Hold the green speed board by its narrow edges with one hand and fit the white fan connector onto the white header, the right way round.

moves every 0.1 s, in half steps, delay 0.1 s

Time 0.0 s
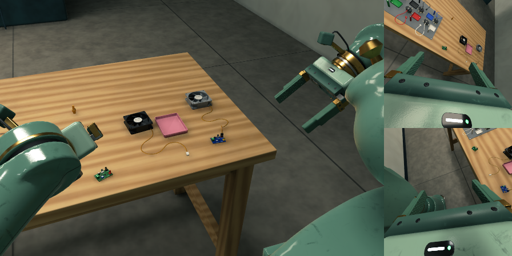C537 R556604400427565478474504597110e644621397 L450601362481561577580465548110e439588254

hold
R500504500 L500502500
R500512500e513500502 L500512500e506498495
R500524500e521506508 L500526500e510500493
R502536501e520518510 L500536503e514506491
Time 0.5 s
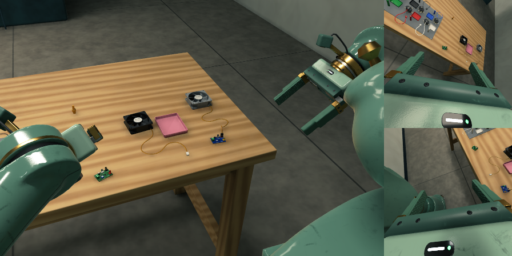C537 R556607400427565478474504597110e646622398 L450604362481561577580465548110e440587253

R500546503e517530510 L500544503e517508490
R499552502497500500500e519536509 L500552500498500499500e518510489
R500552500e516538509 L498552499e521510488
R500544500e509538511 L498546499e528500488
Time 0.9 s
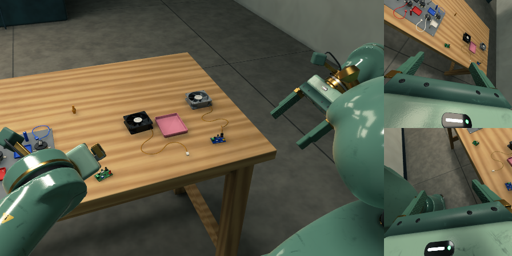C537 R556618401427565477474505596110e650629400 L450615363481562576580465548110e444590251

R502540501e506538512 L499542502e530494492
R501542498e506538512 L497548508498500499500e518504506
R501540498e505536514 L496550512497500498500e504522515
R500540500e505538514 L495556514494500498500e496532519
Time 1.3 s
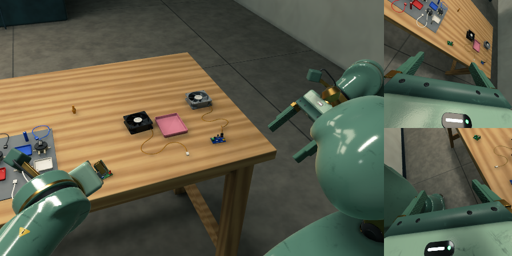C537 R556627401427565477474505597110e651637402 L450626364481563575580465549110e448591251

R500542500e502538514 L497558515494500498500e494536523
R501542498e502540514 L495560516494500498500e492538524
R501542498e501540516 L495560516494500498500e492540524
R500542500e503540517 L495564516494500498500e492542524
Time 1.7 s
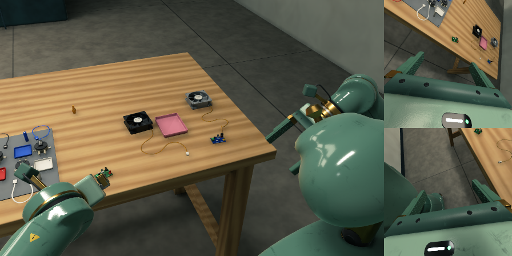C537 R556636401427565477474505597110e652646405 L448639368482567572579466551110e447599256

R500542500e503540517 L495564516494500498500e492542524
R501544498e503542517 L494564515494500498500e491542526
R501542496e504540515 L494564515494500498500e491540526
R501540496e504538515 L495562514494500498500e491538526
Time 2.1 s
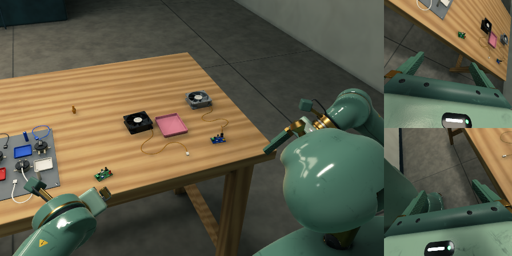C537 R556645401427564477474505597110e653655409 L447653371483570569579468552110e445608262

R502534497e500532517 L496554512494500498500e494536523
R502524497501500498500e499526519 L499538509496500499500e501532516
R501510496e501510513 L499520504e501518508
R501500496502500501500
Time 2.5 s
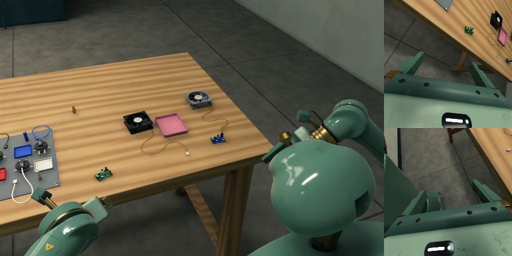C537 R556650400427565478475504597110e653660412 L447662374484573567579469553110e444614265

hold
hold
hold
hold
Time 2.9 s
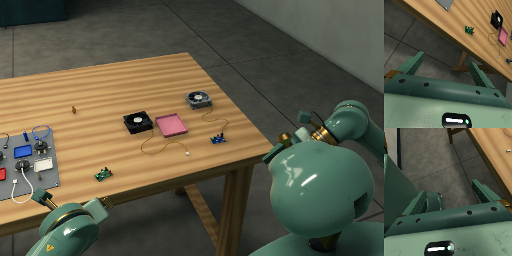C537 R556650400427565478474503597110e653660412 L447662374484573567579469553110e444614265

R495500504498504499500 L500496510497500500500
R487500511498510496500 L500494524494498501500
R478502521497518493500 L497494545492498504500
R470500528496524492500 L495490561489498505500
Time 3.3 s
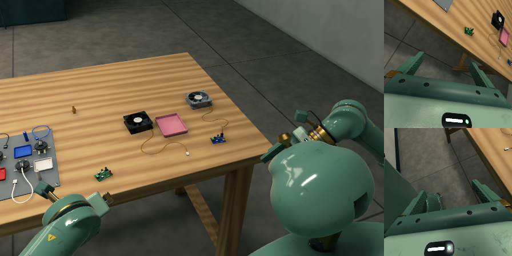C537 R554650402427566483481505598110e651658413 L446660379482575564579472555110e440613273

R468500531494528491500 L494486570488496506500
R466500530494528491500 L494484572488496506500
R465500531494530491500 L495484578488498506500
R464500533495534489500 L495482585485498507500
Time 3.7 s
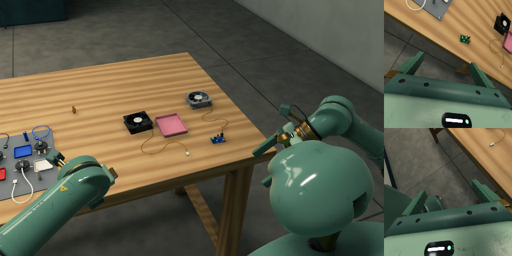C537 R546651409430571494502511599110e644654417 L445658395477580555578481559110e438603294

R461502536495536489500 L497488589485498507500
R460500538495536489500 L499498586487498508500e530466608
R460500538494536488500 L497514579488498506500e513498601
R459500537494536488500 L496528571489498505500e502520593
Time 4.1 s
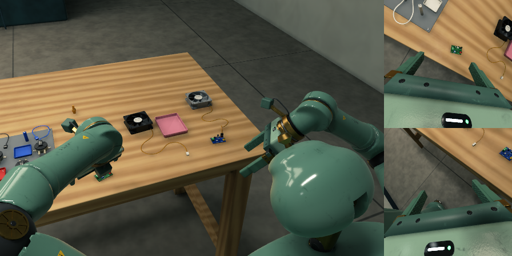C537 R538651417437577508529514595110e633647421 L444659413472585545578492563110e444595319

R459500537494536488500 L495534561491498506500e497530579
R461500536494536488500 L497536552494498505500e495536568
R461500536495536489500 L495530541495500504500e494534553
R463500535495536489500 L497520528496500505500e495526534
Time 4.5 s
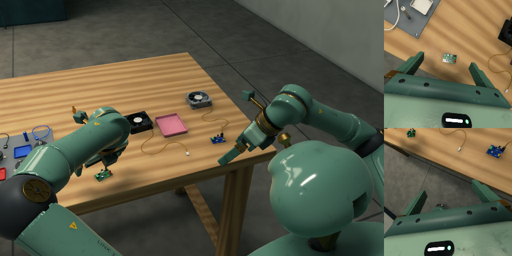C537 R529652425448583520554514583110e622640422 L443667425469587539577499564110e444601334

R461498533495536489500 L499510514
R461500533494536488500
R461504533494534488500 L500498500500500500500
R463510535494534488500
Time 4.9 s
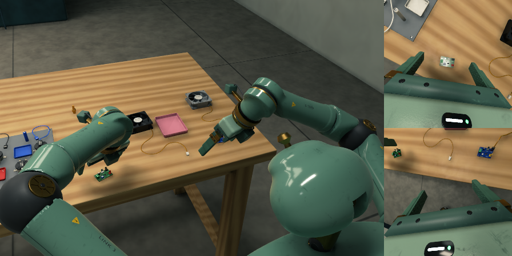C537 R521652432462588527575512565110e608632420 L443668426468587538577500564110e444603336

R463518535495536489500
R462526532495536489500
R462530532494536488500
R462530532493536490500
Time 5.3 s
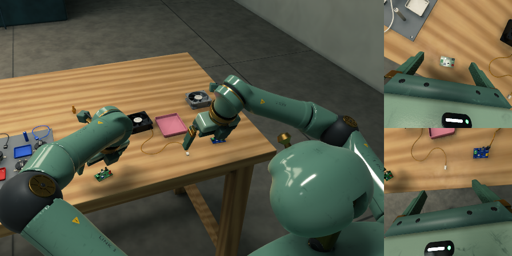C537 R513658440478593531590507542110e594629416 L443668426468587538577500564110e444603336

R463528530494534491500
R466528527495530489500
R472522522496524492500
R479514515498516496500
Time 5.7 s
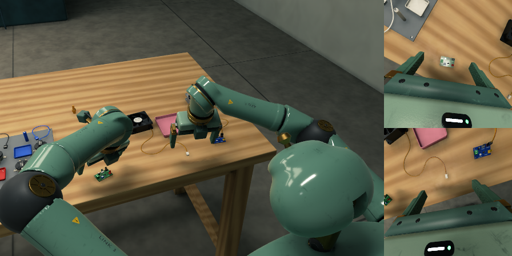C537 R506664446492595530598501521110e578628409 L443668426468587538577500564110e444603336

R490508507500510497500
hold
hold
hold
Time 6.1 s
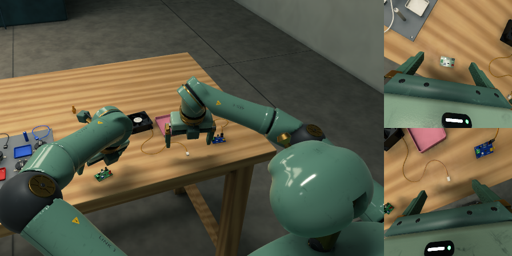C537 R504665447495595530599500516110e574628406 L443668426468587538577500564110e444603336

hold
R500498500
hold
hold
hold
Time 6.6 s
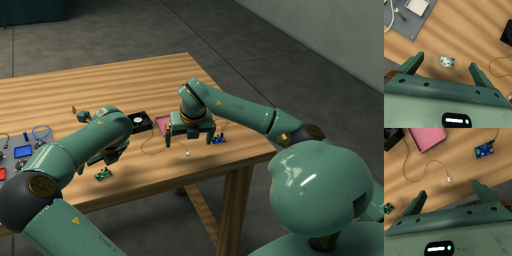C537 R504665447495595530599500517110e574628406 L443668426468587538577500564110e444603336

hold
hold
R502498497 L501496498
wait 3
R499506504500500500460
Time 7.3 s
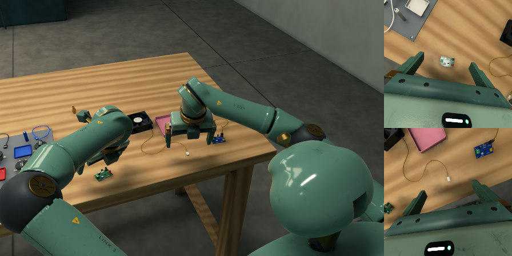C537 R504665447495595530599500516110e574628406 L443668426468587538577500564110e444603336

R499514512500498500460
R500526520500498500460
R498536526502500501460
R497540528502500501461
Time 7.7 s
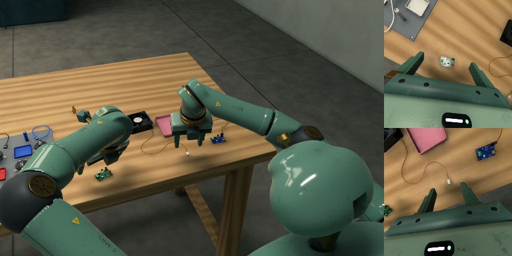C537 R504669450495595530598500517044e573632406 L443668426468587538577500564110e444603336

R497538525
R498532516
R501524508
R500516503
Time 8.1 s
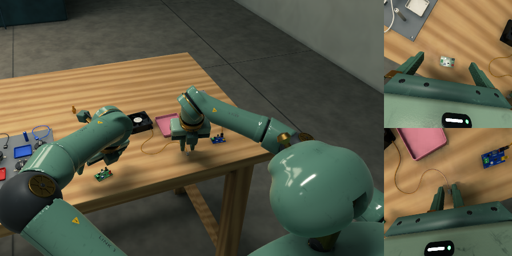C537 R504677455494595530598500517019e571636406 L443668426468587538577500564110e444603336

R500510500
hold
hold
hold
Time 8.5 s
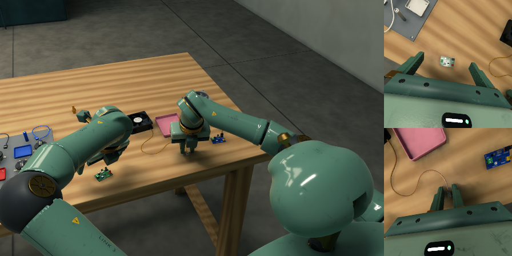C537 R504679455494595531598500517019e571637406 L443668426468587538577500564110e444603336

hold
hold
R500500500
R498502499
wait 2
R500502497500498500480
hold
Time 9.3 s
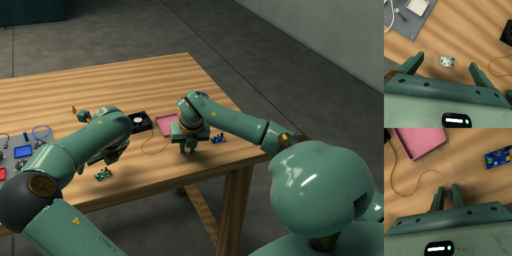C537 R503679455495595531598500517020e571637406 L443668426468587538577500564110e444603336

hold
R498502499
R498498499
R500492497499498502500
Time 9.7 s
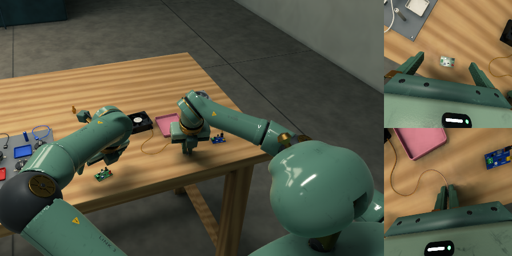C537 R503679455494595531598500518007e571637406 L443668426468587538577500564110e444603336

R500478497500492503500
R499464494502488504500
R499458492504482505500
R495460489503476507500
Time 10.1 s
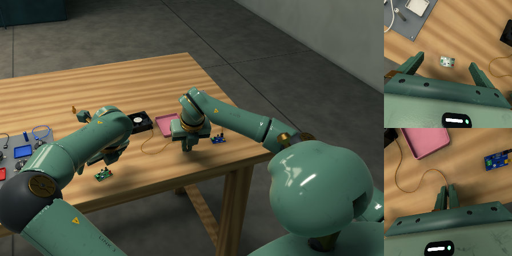C537 R503674454490595531597502525007e574634408 L443668426468587538577500564110e444603336

R497464488504472508500
R495470486506470509500
R495476484505466511500
R495480484505464511500
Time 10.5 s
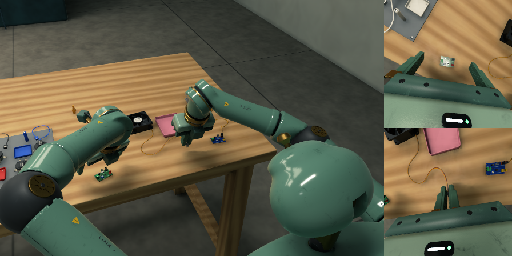C537 R502667452478593531589506545007e582633412 L443668426468587538577500564110e444603336

R495480484505464511500
R495482484505464511500
R495482484505464511500
R496480482505464511500
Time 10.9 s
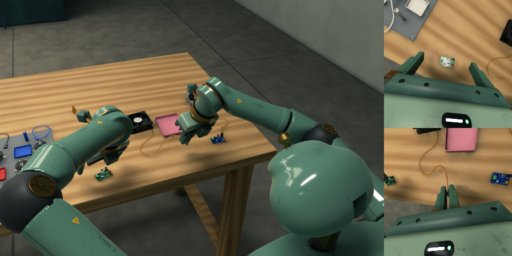C537 R500663449464589526573510567007e588635416 L443668426468587538577500564110e444603336

R494478481505464511500
R496480482505464511500
R496480482505464511500
R496480482506464512500
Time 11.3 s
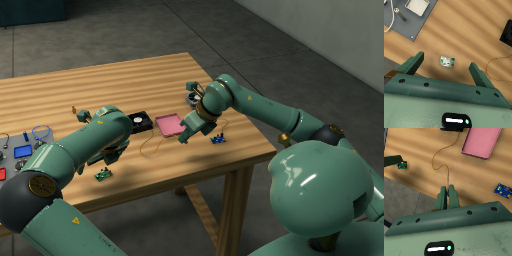C537 R499659445451585518552512584007e593637418 L443668426468587538577500564110e444603336

R494480481506466512500
R497480480505466511500
R495480479505464511500
R497480480506464509500
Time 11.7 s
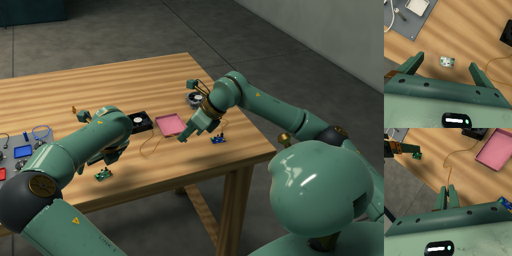C537 R498655441441581507528512595007e595639419 L443668426468587538577500564110e444603336

R497478480506464509500
R497478480505464511500
R498480479505464511500
R498480479505464511500
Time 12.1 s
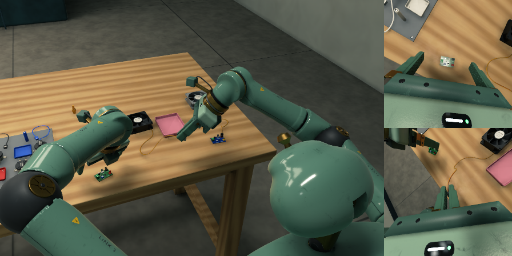C537 R497651437435576493500509600007e596639419 L443668426468587538577500564110e444603336

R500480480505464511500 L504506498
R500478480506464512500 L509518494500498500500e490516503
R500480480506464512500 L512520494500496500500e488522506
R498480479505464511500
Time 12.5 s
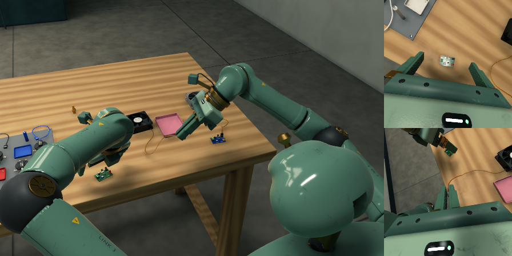C537 R497647433433571479473504596007e594638418 L444670426468587538576500565110e442606337

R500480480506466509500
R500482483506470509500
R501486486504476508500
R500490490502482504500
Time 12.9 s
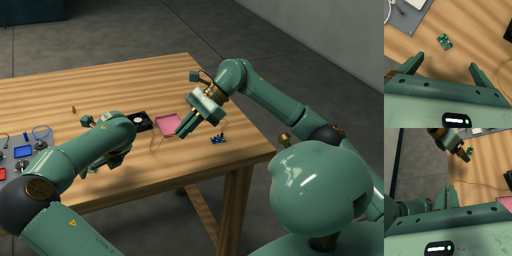C537 R497643429435568465451498587007e591635417 L445671426467587538576500565110e442606337

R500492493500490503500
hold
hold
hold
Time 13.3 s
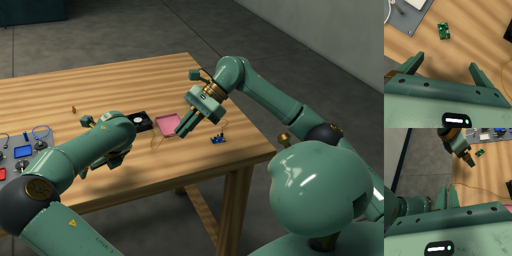C537 R497642428436567462446496584007e590635416 L445671426467587538576500565110e442606337

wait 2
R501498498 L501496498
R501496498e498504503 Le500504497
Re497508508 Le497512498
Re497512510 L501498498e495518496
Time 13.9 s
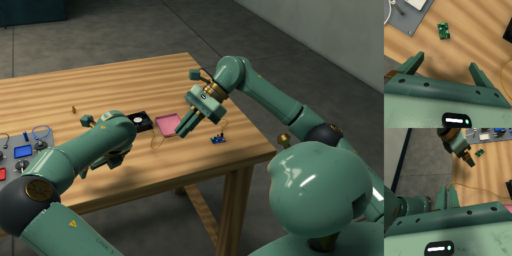C537 R497642428436567462446496584007e589636417 L445671426467587537576500565110e442607337

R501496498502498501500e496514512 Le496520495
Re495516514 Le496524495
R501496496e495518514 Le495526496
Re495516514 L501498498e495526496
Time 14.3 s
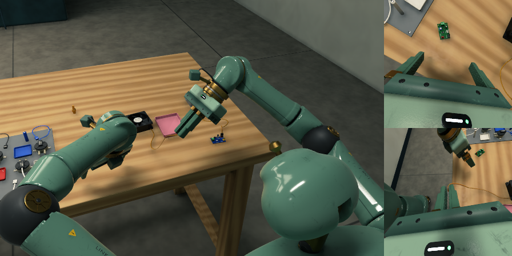C537 R497642428436567462445496584007e589639420 L445671426467587538576500565110e441612336

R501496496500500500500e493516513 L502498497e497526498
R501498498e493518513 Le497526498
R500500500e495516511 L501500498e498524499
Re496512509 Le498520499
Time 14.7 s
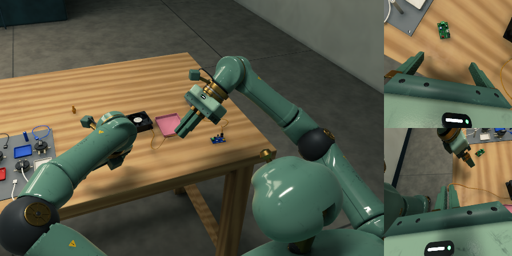C537 R497642428436567462445496584007e588643422 L445671426467587538576500565110e440618336

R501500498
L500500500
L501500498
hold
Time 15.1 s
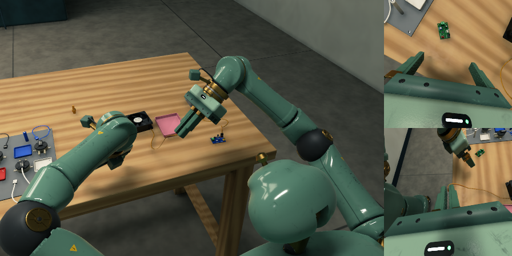C537 R497642428436567462445496584007e588644423 L445671426467587538576500566110e440619336

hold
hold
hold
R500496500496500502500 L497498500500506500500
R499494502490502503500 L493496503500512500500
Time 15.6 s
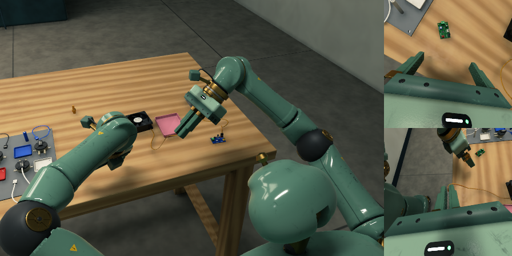C537 R497642428436567461445496584007e588644423 L445671426467587538576500565110e440619335

R496492502483502507500 L488494506498520499500
R495488504476500510500 L486492509498528499500
R496484509471502513500 L482492511498534499500
R494482508468502514500 L479490512497536500500
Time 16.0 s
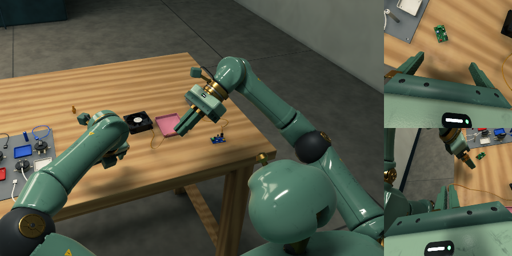C537 R496640429433557453446505584007e586647423 L442670428475587541586500551110e436624334

R496482509467502515500 L479488512499538502500
R496482509467502515500 L482490511500538500500
R495480511465502514500 L480490510498538499500
R495480511467502515500 L480490510498538499500
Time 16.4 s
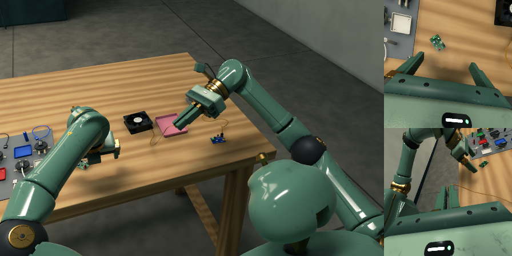C537 R495637432427536443446520582007e585652424 L438668430487588545597501526110e433629334

R496482509468502514500 L480490510498538499500
R497484508473502513500 L480492510500538500500
R498488506481502509500 L480494510499538502500
R499492504486500505500 L480502510499538502500
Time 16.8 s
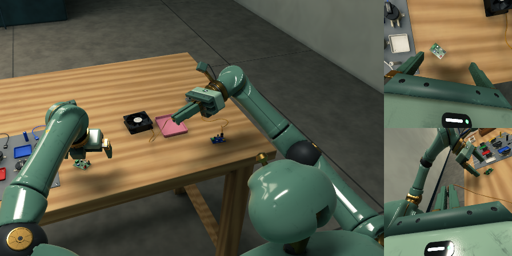C537 R494634434423516438445533577007e584657424 L433667433501589546600501498110e432632337

R500494500493500503500 L480510510500538500500e496528526
L480514510498538499500e495542531
L483516510497534500500e495548538
Re501498498 L487514508499528502500e493564540
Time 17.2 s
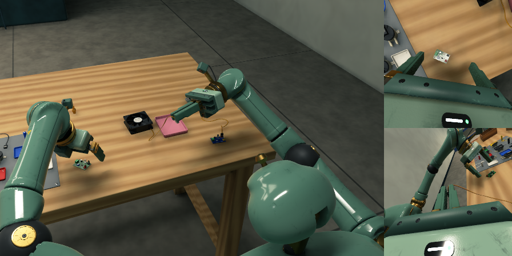C537 R493633435423512438445535576007e583659424 L429669435513590542595500470110e431640344

R502498497 L488512503500522500500e496566539
L489514502500516500500e499554529
L494506501e500530520
L498498499500502500500
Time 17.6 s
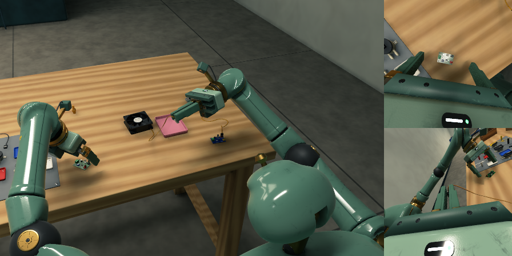C537 R493633435423512438445535576007e583658424 L426672436520590539590500456110e431651350

hold
L501500498
hold
hold
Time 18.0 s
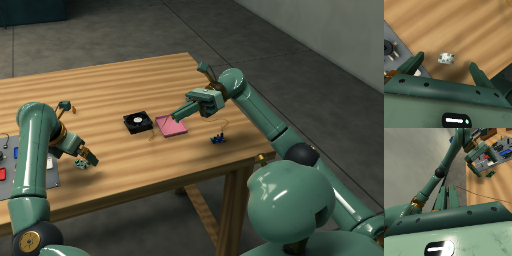C537 R493633434423512438445535576007e583658424 L426672436520590539590499456110e431651350

hold
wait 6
L504504505500500500460
L505514514500500500460
L506524519500498500472e504518518
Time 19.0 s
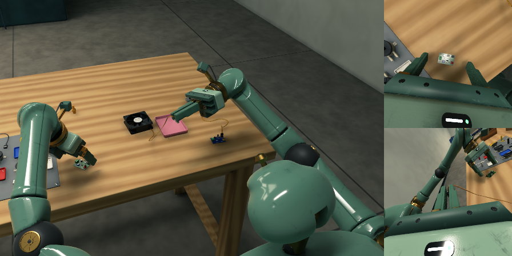C537 R493633434423512438445535576007e583658424 L426673438520590539590499456070e431652351

L508530520e504528518
L507528515e502524514
L504522508e501522506
L502514501e499516502
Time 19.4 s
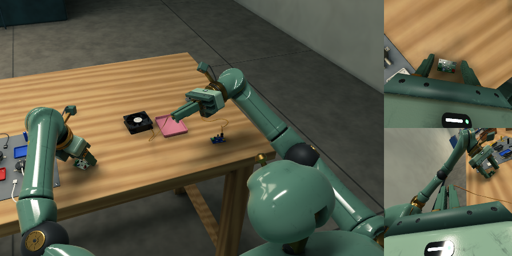C537 R493633434423512438445535576007e583658424 L428680441520590539590499457064e432657354

L501510498e497508500
Le498506499
hold
L500504500
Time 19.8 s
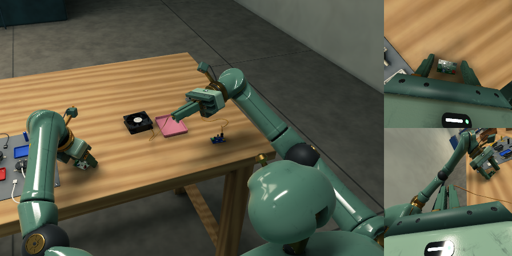C537 R494633434423512438445535576007e583658424 L428680441519590540590500457064e431658354

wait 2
L500504500499500502460
L500504500499500502460
L498504499498498499460
L498504499498498499490
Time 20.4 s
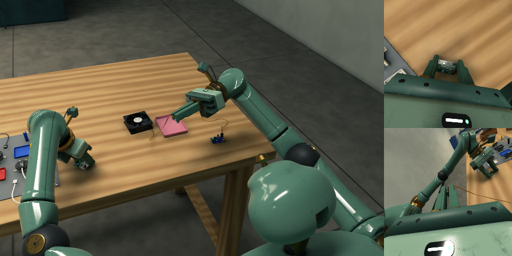C537 R494633434423512438445535576007e583658424 L428680441519590540590500457044e432658354

L500504500500500500490
L503496500500502500490
L507486497501502498500
L517474497502504494500
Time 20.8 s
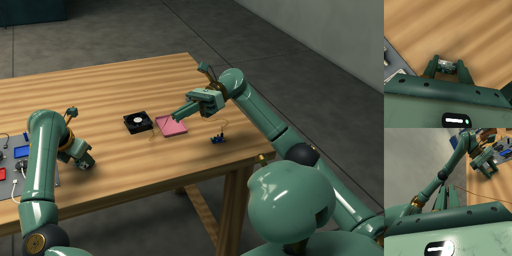C537 R493633435423512438445535576007e583659424 L428680441520590539590499456044e432658354

L526466494503506492500
L544464495503508490500
L559462493502510487500
L577464492504514481500
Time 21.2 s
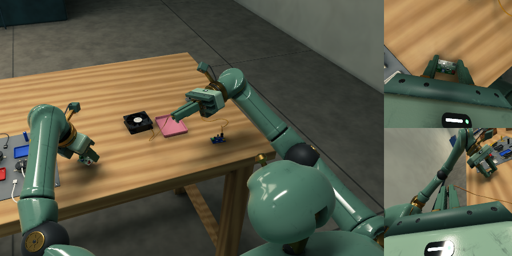C537 R493633434423512438445535576007e583658424 L435673441527588540588495452044e432655354

L589464490505518476500
L591466490505518476500e501506506
L594464489505518476500e503510507
L597466489505518476500
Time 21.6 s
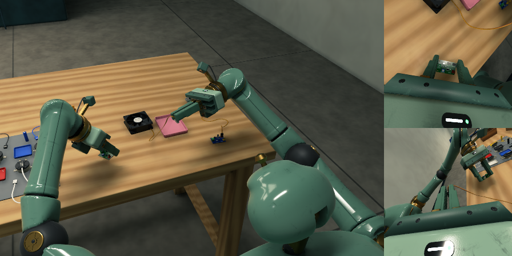C537 R493633434423512438445535576007e583658424 L454666439545581539580483442044e432656354

L597464489506520475500
L596464490506520475500
L594466489505518476500
L587468489504516478500e510514517
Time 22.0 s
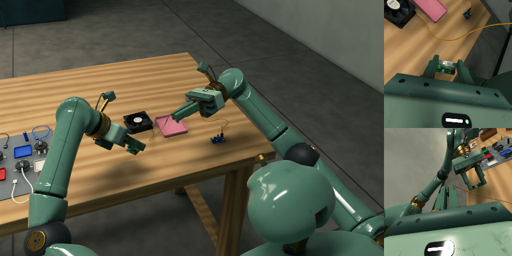C537 R493633434423512438445535576007e583658424 L474659437563570534567473431044e433656356

L577470489504514478500
L557478492505512484500
L536486494503508490500
L518490496
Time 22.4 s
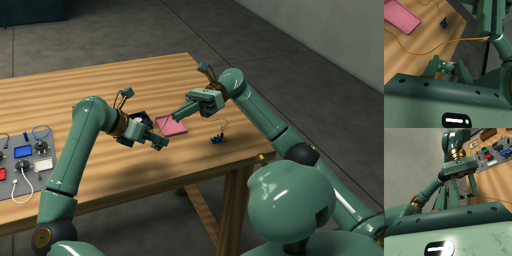C537 R493633434423512438445535576007e583658424 L488654436575560530557467425044e435659359

hold
L501498498
hold
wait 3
R495498496 L504490498
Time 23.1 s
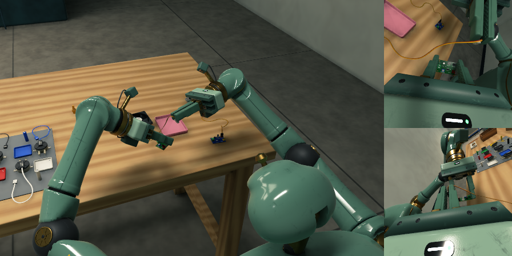C537 R493633434423512438445535576007e583658424 L490653435575559529556466424044e435659359

R488498496 L508480499
R477500494502502501500 L514468501502500501500
R471502492 L517462500
R476504492502502501500 L516464499502500501500
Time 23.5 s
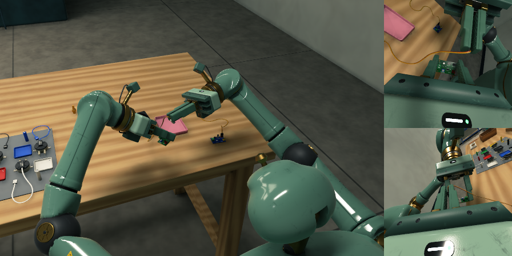C537 R489633434422512438445534576007e580657422 L492648436575559529556467424044e437655361

R482504494 L511474498
R492508497 L507486497
R501508498
R506508499 L501498498
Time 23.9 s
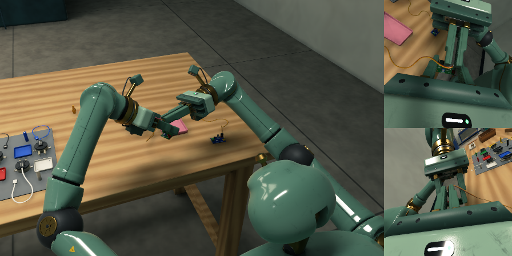C537 R487635433422513439445534577007e579658422 L494644436575559530556467424044e438652362

R506504499
hold
R501498498503500500500
hold
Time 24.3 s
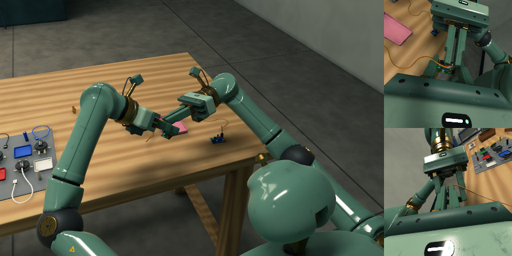C537 R488636433422513439445533577007e580659422 L494644436575559530556467424044e438652362

R500498497500500500500
hold
hold
hold
R502500497
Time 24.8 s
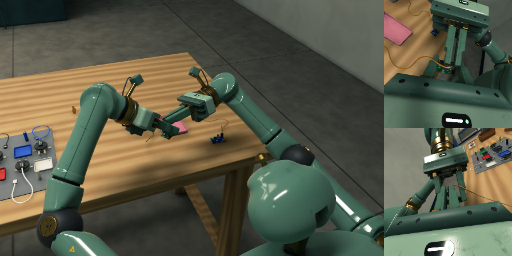C537 R487636433422513439445533577007e579659422 L494644436575559530556467424044e438653362

R501502498
R503504500
R504504498
R504504498
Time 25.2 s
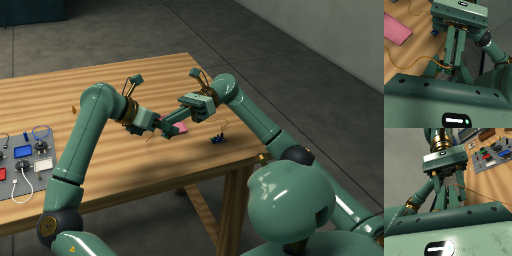C537 R488637433422513439445533577007e580660423 L494644436575559530556467424044e438653362

R504506498
R507506497
R507508497
R507506497
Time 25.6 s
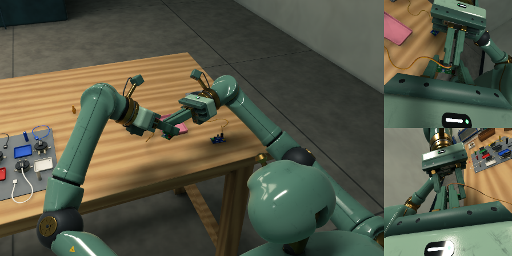C537 R488638433422513439445533577007e581662424 L494645436575559529556467424044e438653362

R504506498
hold
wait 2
R504504498
R505506496
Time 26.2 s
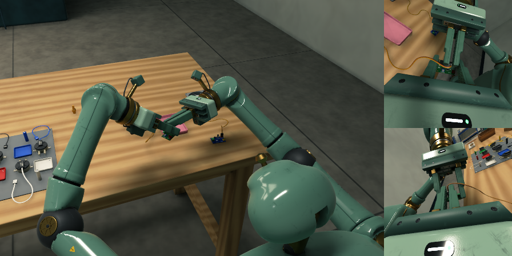C537 R489638433422512439445533577007e582662424 L494645436575559529556467424044e438653362

R507510497
R508512499
R508512499
R510512497
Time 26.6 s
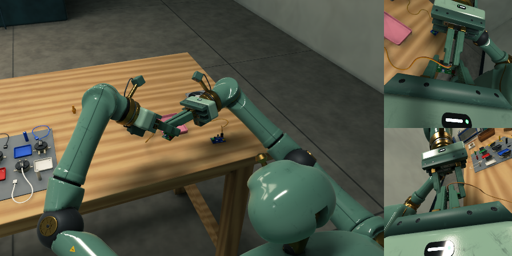C537 R489640433422512439445533577007e583664424 L494645436575560529556467424044e438653362

R507510497
R507512497
hold
hold
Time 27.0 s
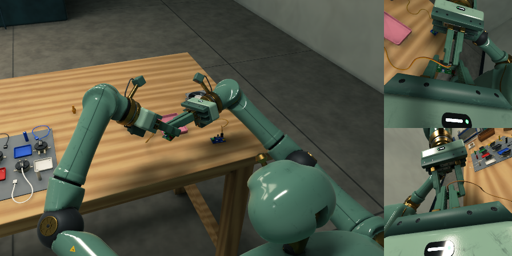C537 R490640433421511439445533577007e584666425 L495646436575560529556467424044e438653362

hold
R504506498
R504504498
R501500498
R500498497
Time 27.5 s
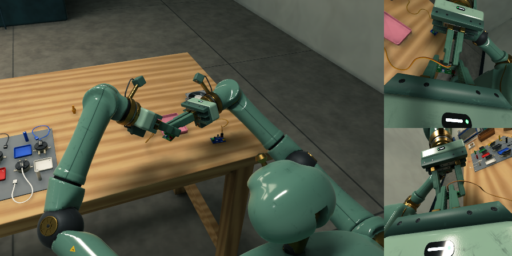C537 R490640433421512439445533577007e583665424 L495645436575560529556467424044e438653362

R498496496
R497494498
R497494498
R500494497
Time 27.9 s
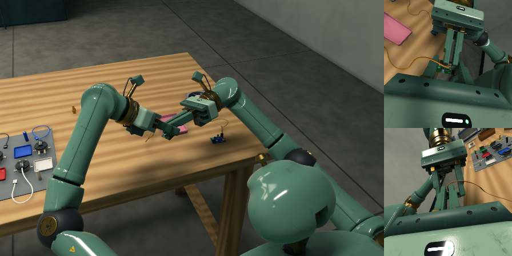C537 R489639433422513439445533577007e582663424 L494644436575559529556467424044e438653362

R500496497
hold
hold
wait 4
R500496497500500500510
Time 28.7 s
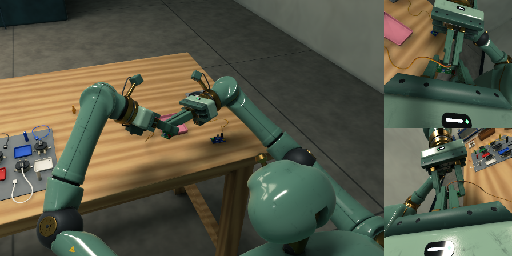C537 R489639433422513439445533577007e582662424 L494644436575559530556467424044e438652362

R500496497500500500506
hold
hold
R504498501
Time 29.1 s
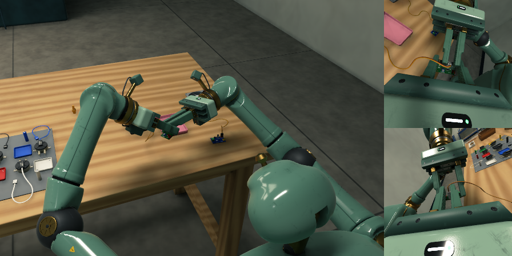C537 R489639433422513439445533577013e581662424 L493644436575559530556467424044e438653362

R506494505
R511490508
R517484515
R527480517 L496502499500498503500
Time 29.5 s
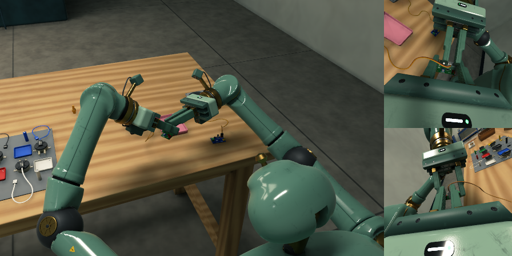C537 R490637434422513439445533577013e582660424 L494644436575559530556467424044e438653362

R538478515 L486506499499498504500
R552474513 L472514502500494507500
R564470507 L455524504499490512500
R569472501e549516518 L439532505495488516500e489506487
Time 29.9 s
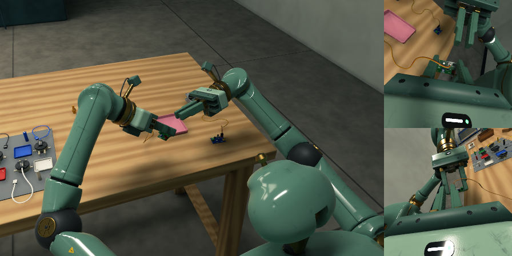C537 R499633438422513439445533577013e589659427 L489647436572562532560469426044e436653360

R568474498e545516516 L427540509495486521500
R558480498 L421544510495484521500
R542484496 L420542508496484522500
R524490495 L418542507496482522500
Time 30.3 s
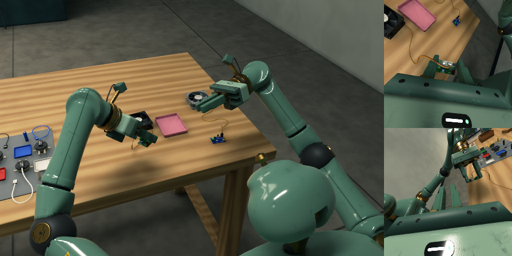C537 R512628438422513439446533577013e598662429 L473656438559573536571476434044e434653357

L418544507496482522500
L420542508495484521500
L420542508495484521500e497510498
L423540508496484522500
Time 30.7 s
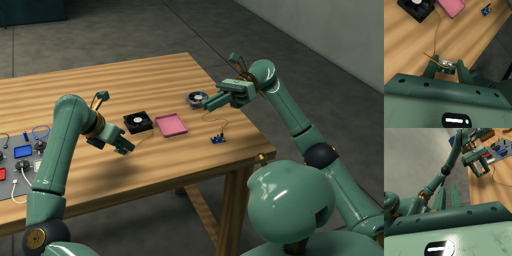C537 R514627438422513439445533577013e599662429 L456665440542582539581485444044e432654355

L425540508496484522500
L435536505497486518500
L449532502497490515500
R501498498 L463526503497492510500
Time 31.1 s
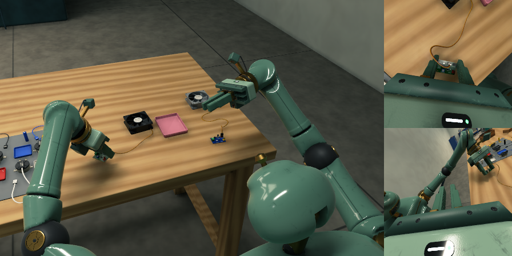C537 R514627438422513439445533577013e599662430 L441674442526588540588496453044e432656354

L477520501500494507500
L486516499
L490514500500498503500
L493510500
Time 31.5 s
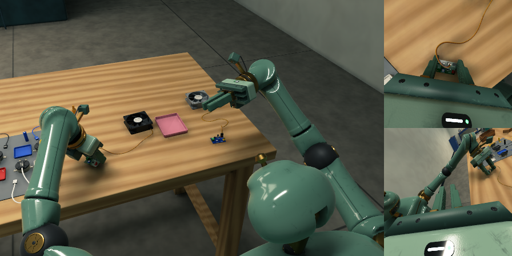C537 R514627438422513439445533577013e599662430 L436679442521589541590500456044e431657353

L496506499
L498502499499500502500
hold
L501498498
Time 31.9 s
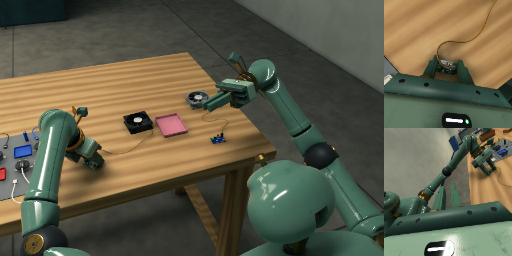C537 R514627438422513439445533577013e599662430 L435680442519590540590500456044e431658353

hold
hold
L501498498500500500512
hold
hold
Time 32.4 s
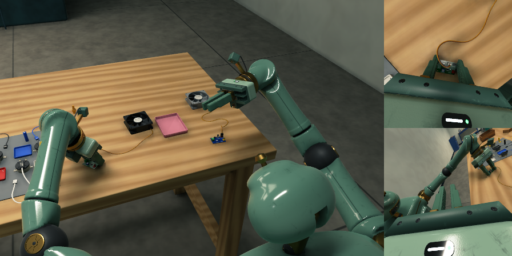C537 R514627438422513439445533577013e599662430 L435680442519590540590500456056e431658353

hold
L500494497
L499488494
L497474490
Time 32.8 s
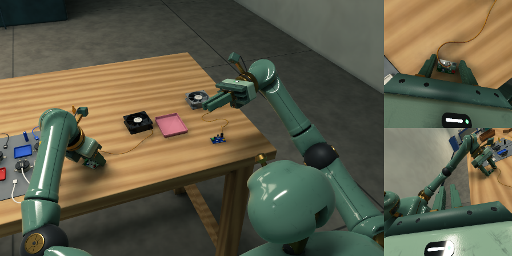C537 R514627438422513439445533577013e599662430 L435679442519590540590500456056e431657353

L495456484e501484498
L492440477e502476497
L488430472e504466495
L489432475e506466495
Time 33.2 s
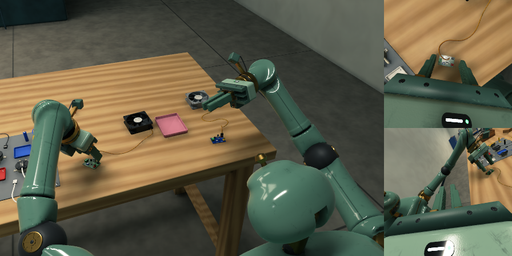C537 R514627438422513439445533577013e599662430 L433668438519590540590500456056e432652352

L492448480
L497468488500500500500
L499486494
hold
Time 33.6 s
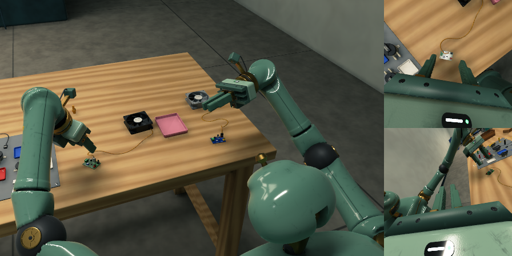C537 R514627438422513439445533577013e599662429 L431660435519589540590500456056e432648352

hold
hold
hold
hold
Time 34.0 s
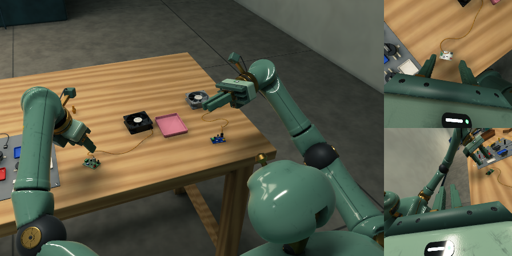C537 R514627438422513439445533577013e599662429 L431661435519590540590500456056e432648352

hold
hold
hold
hold
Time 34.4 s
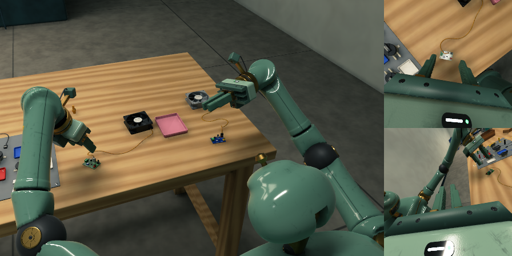C537 R514627438422513439445533577013e599662429 L431661435519590540590500456056e432648352

done
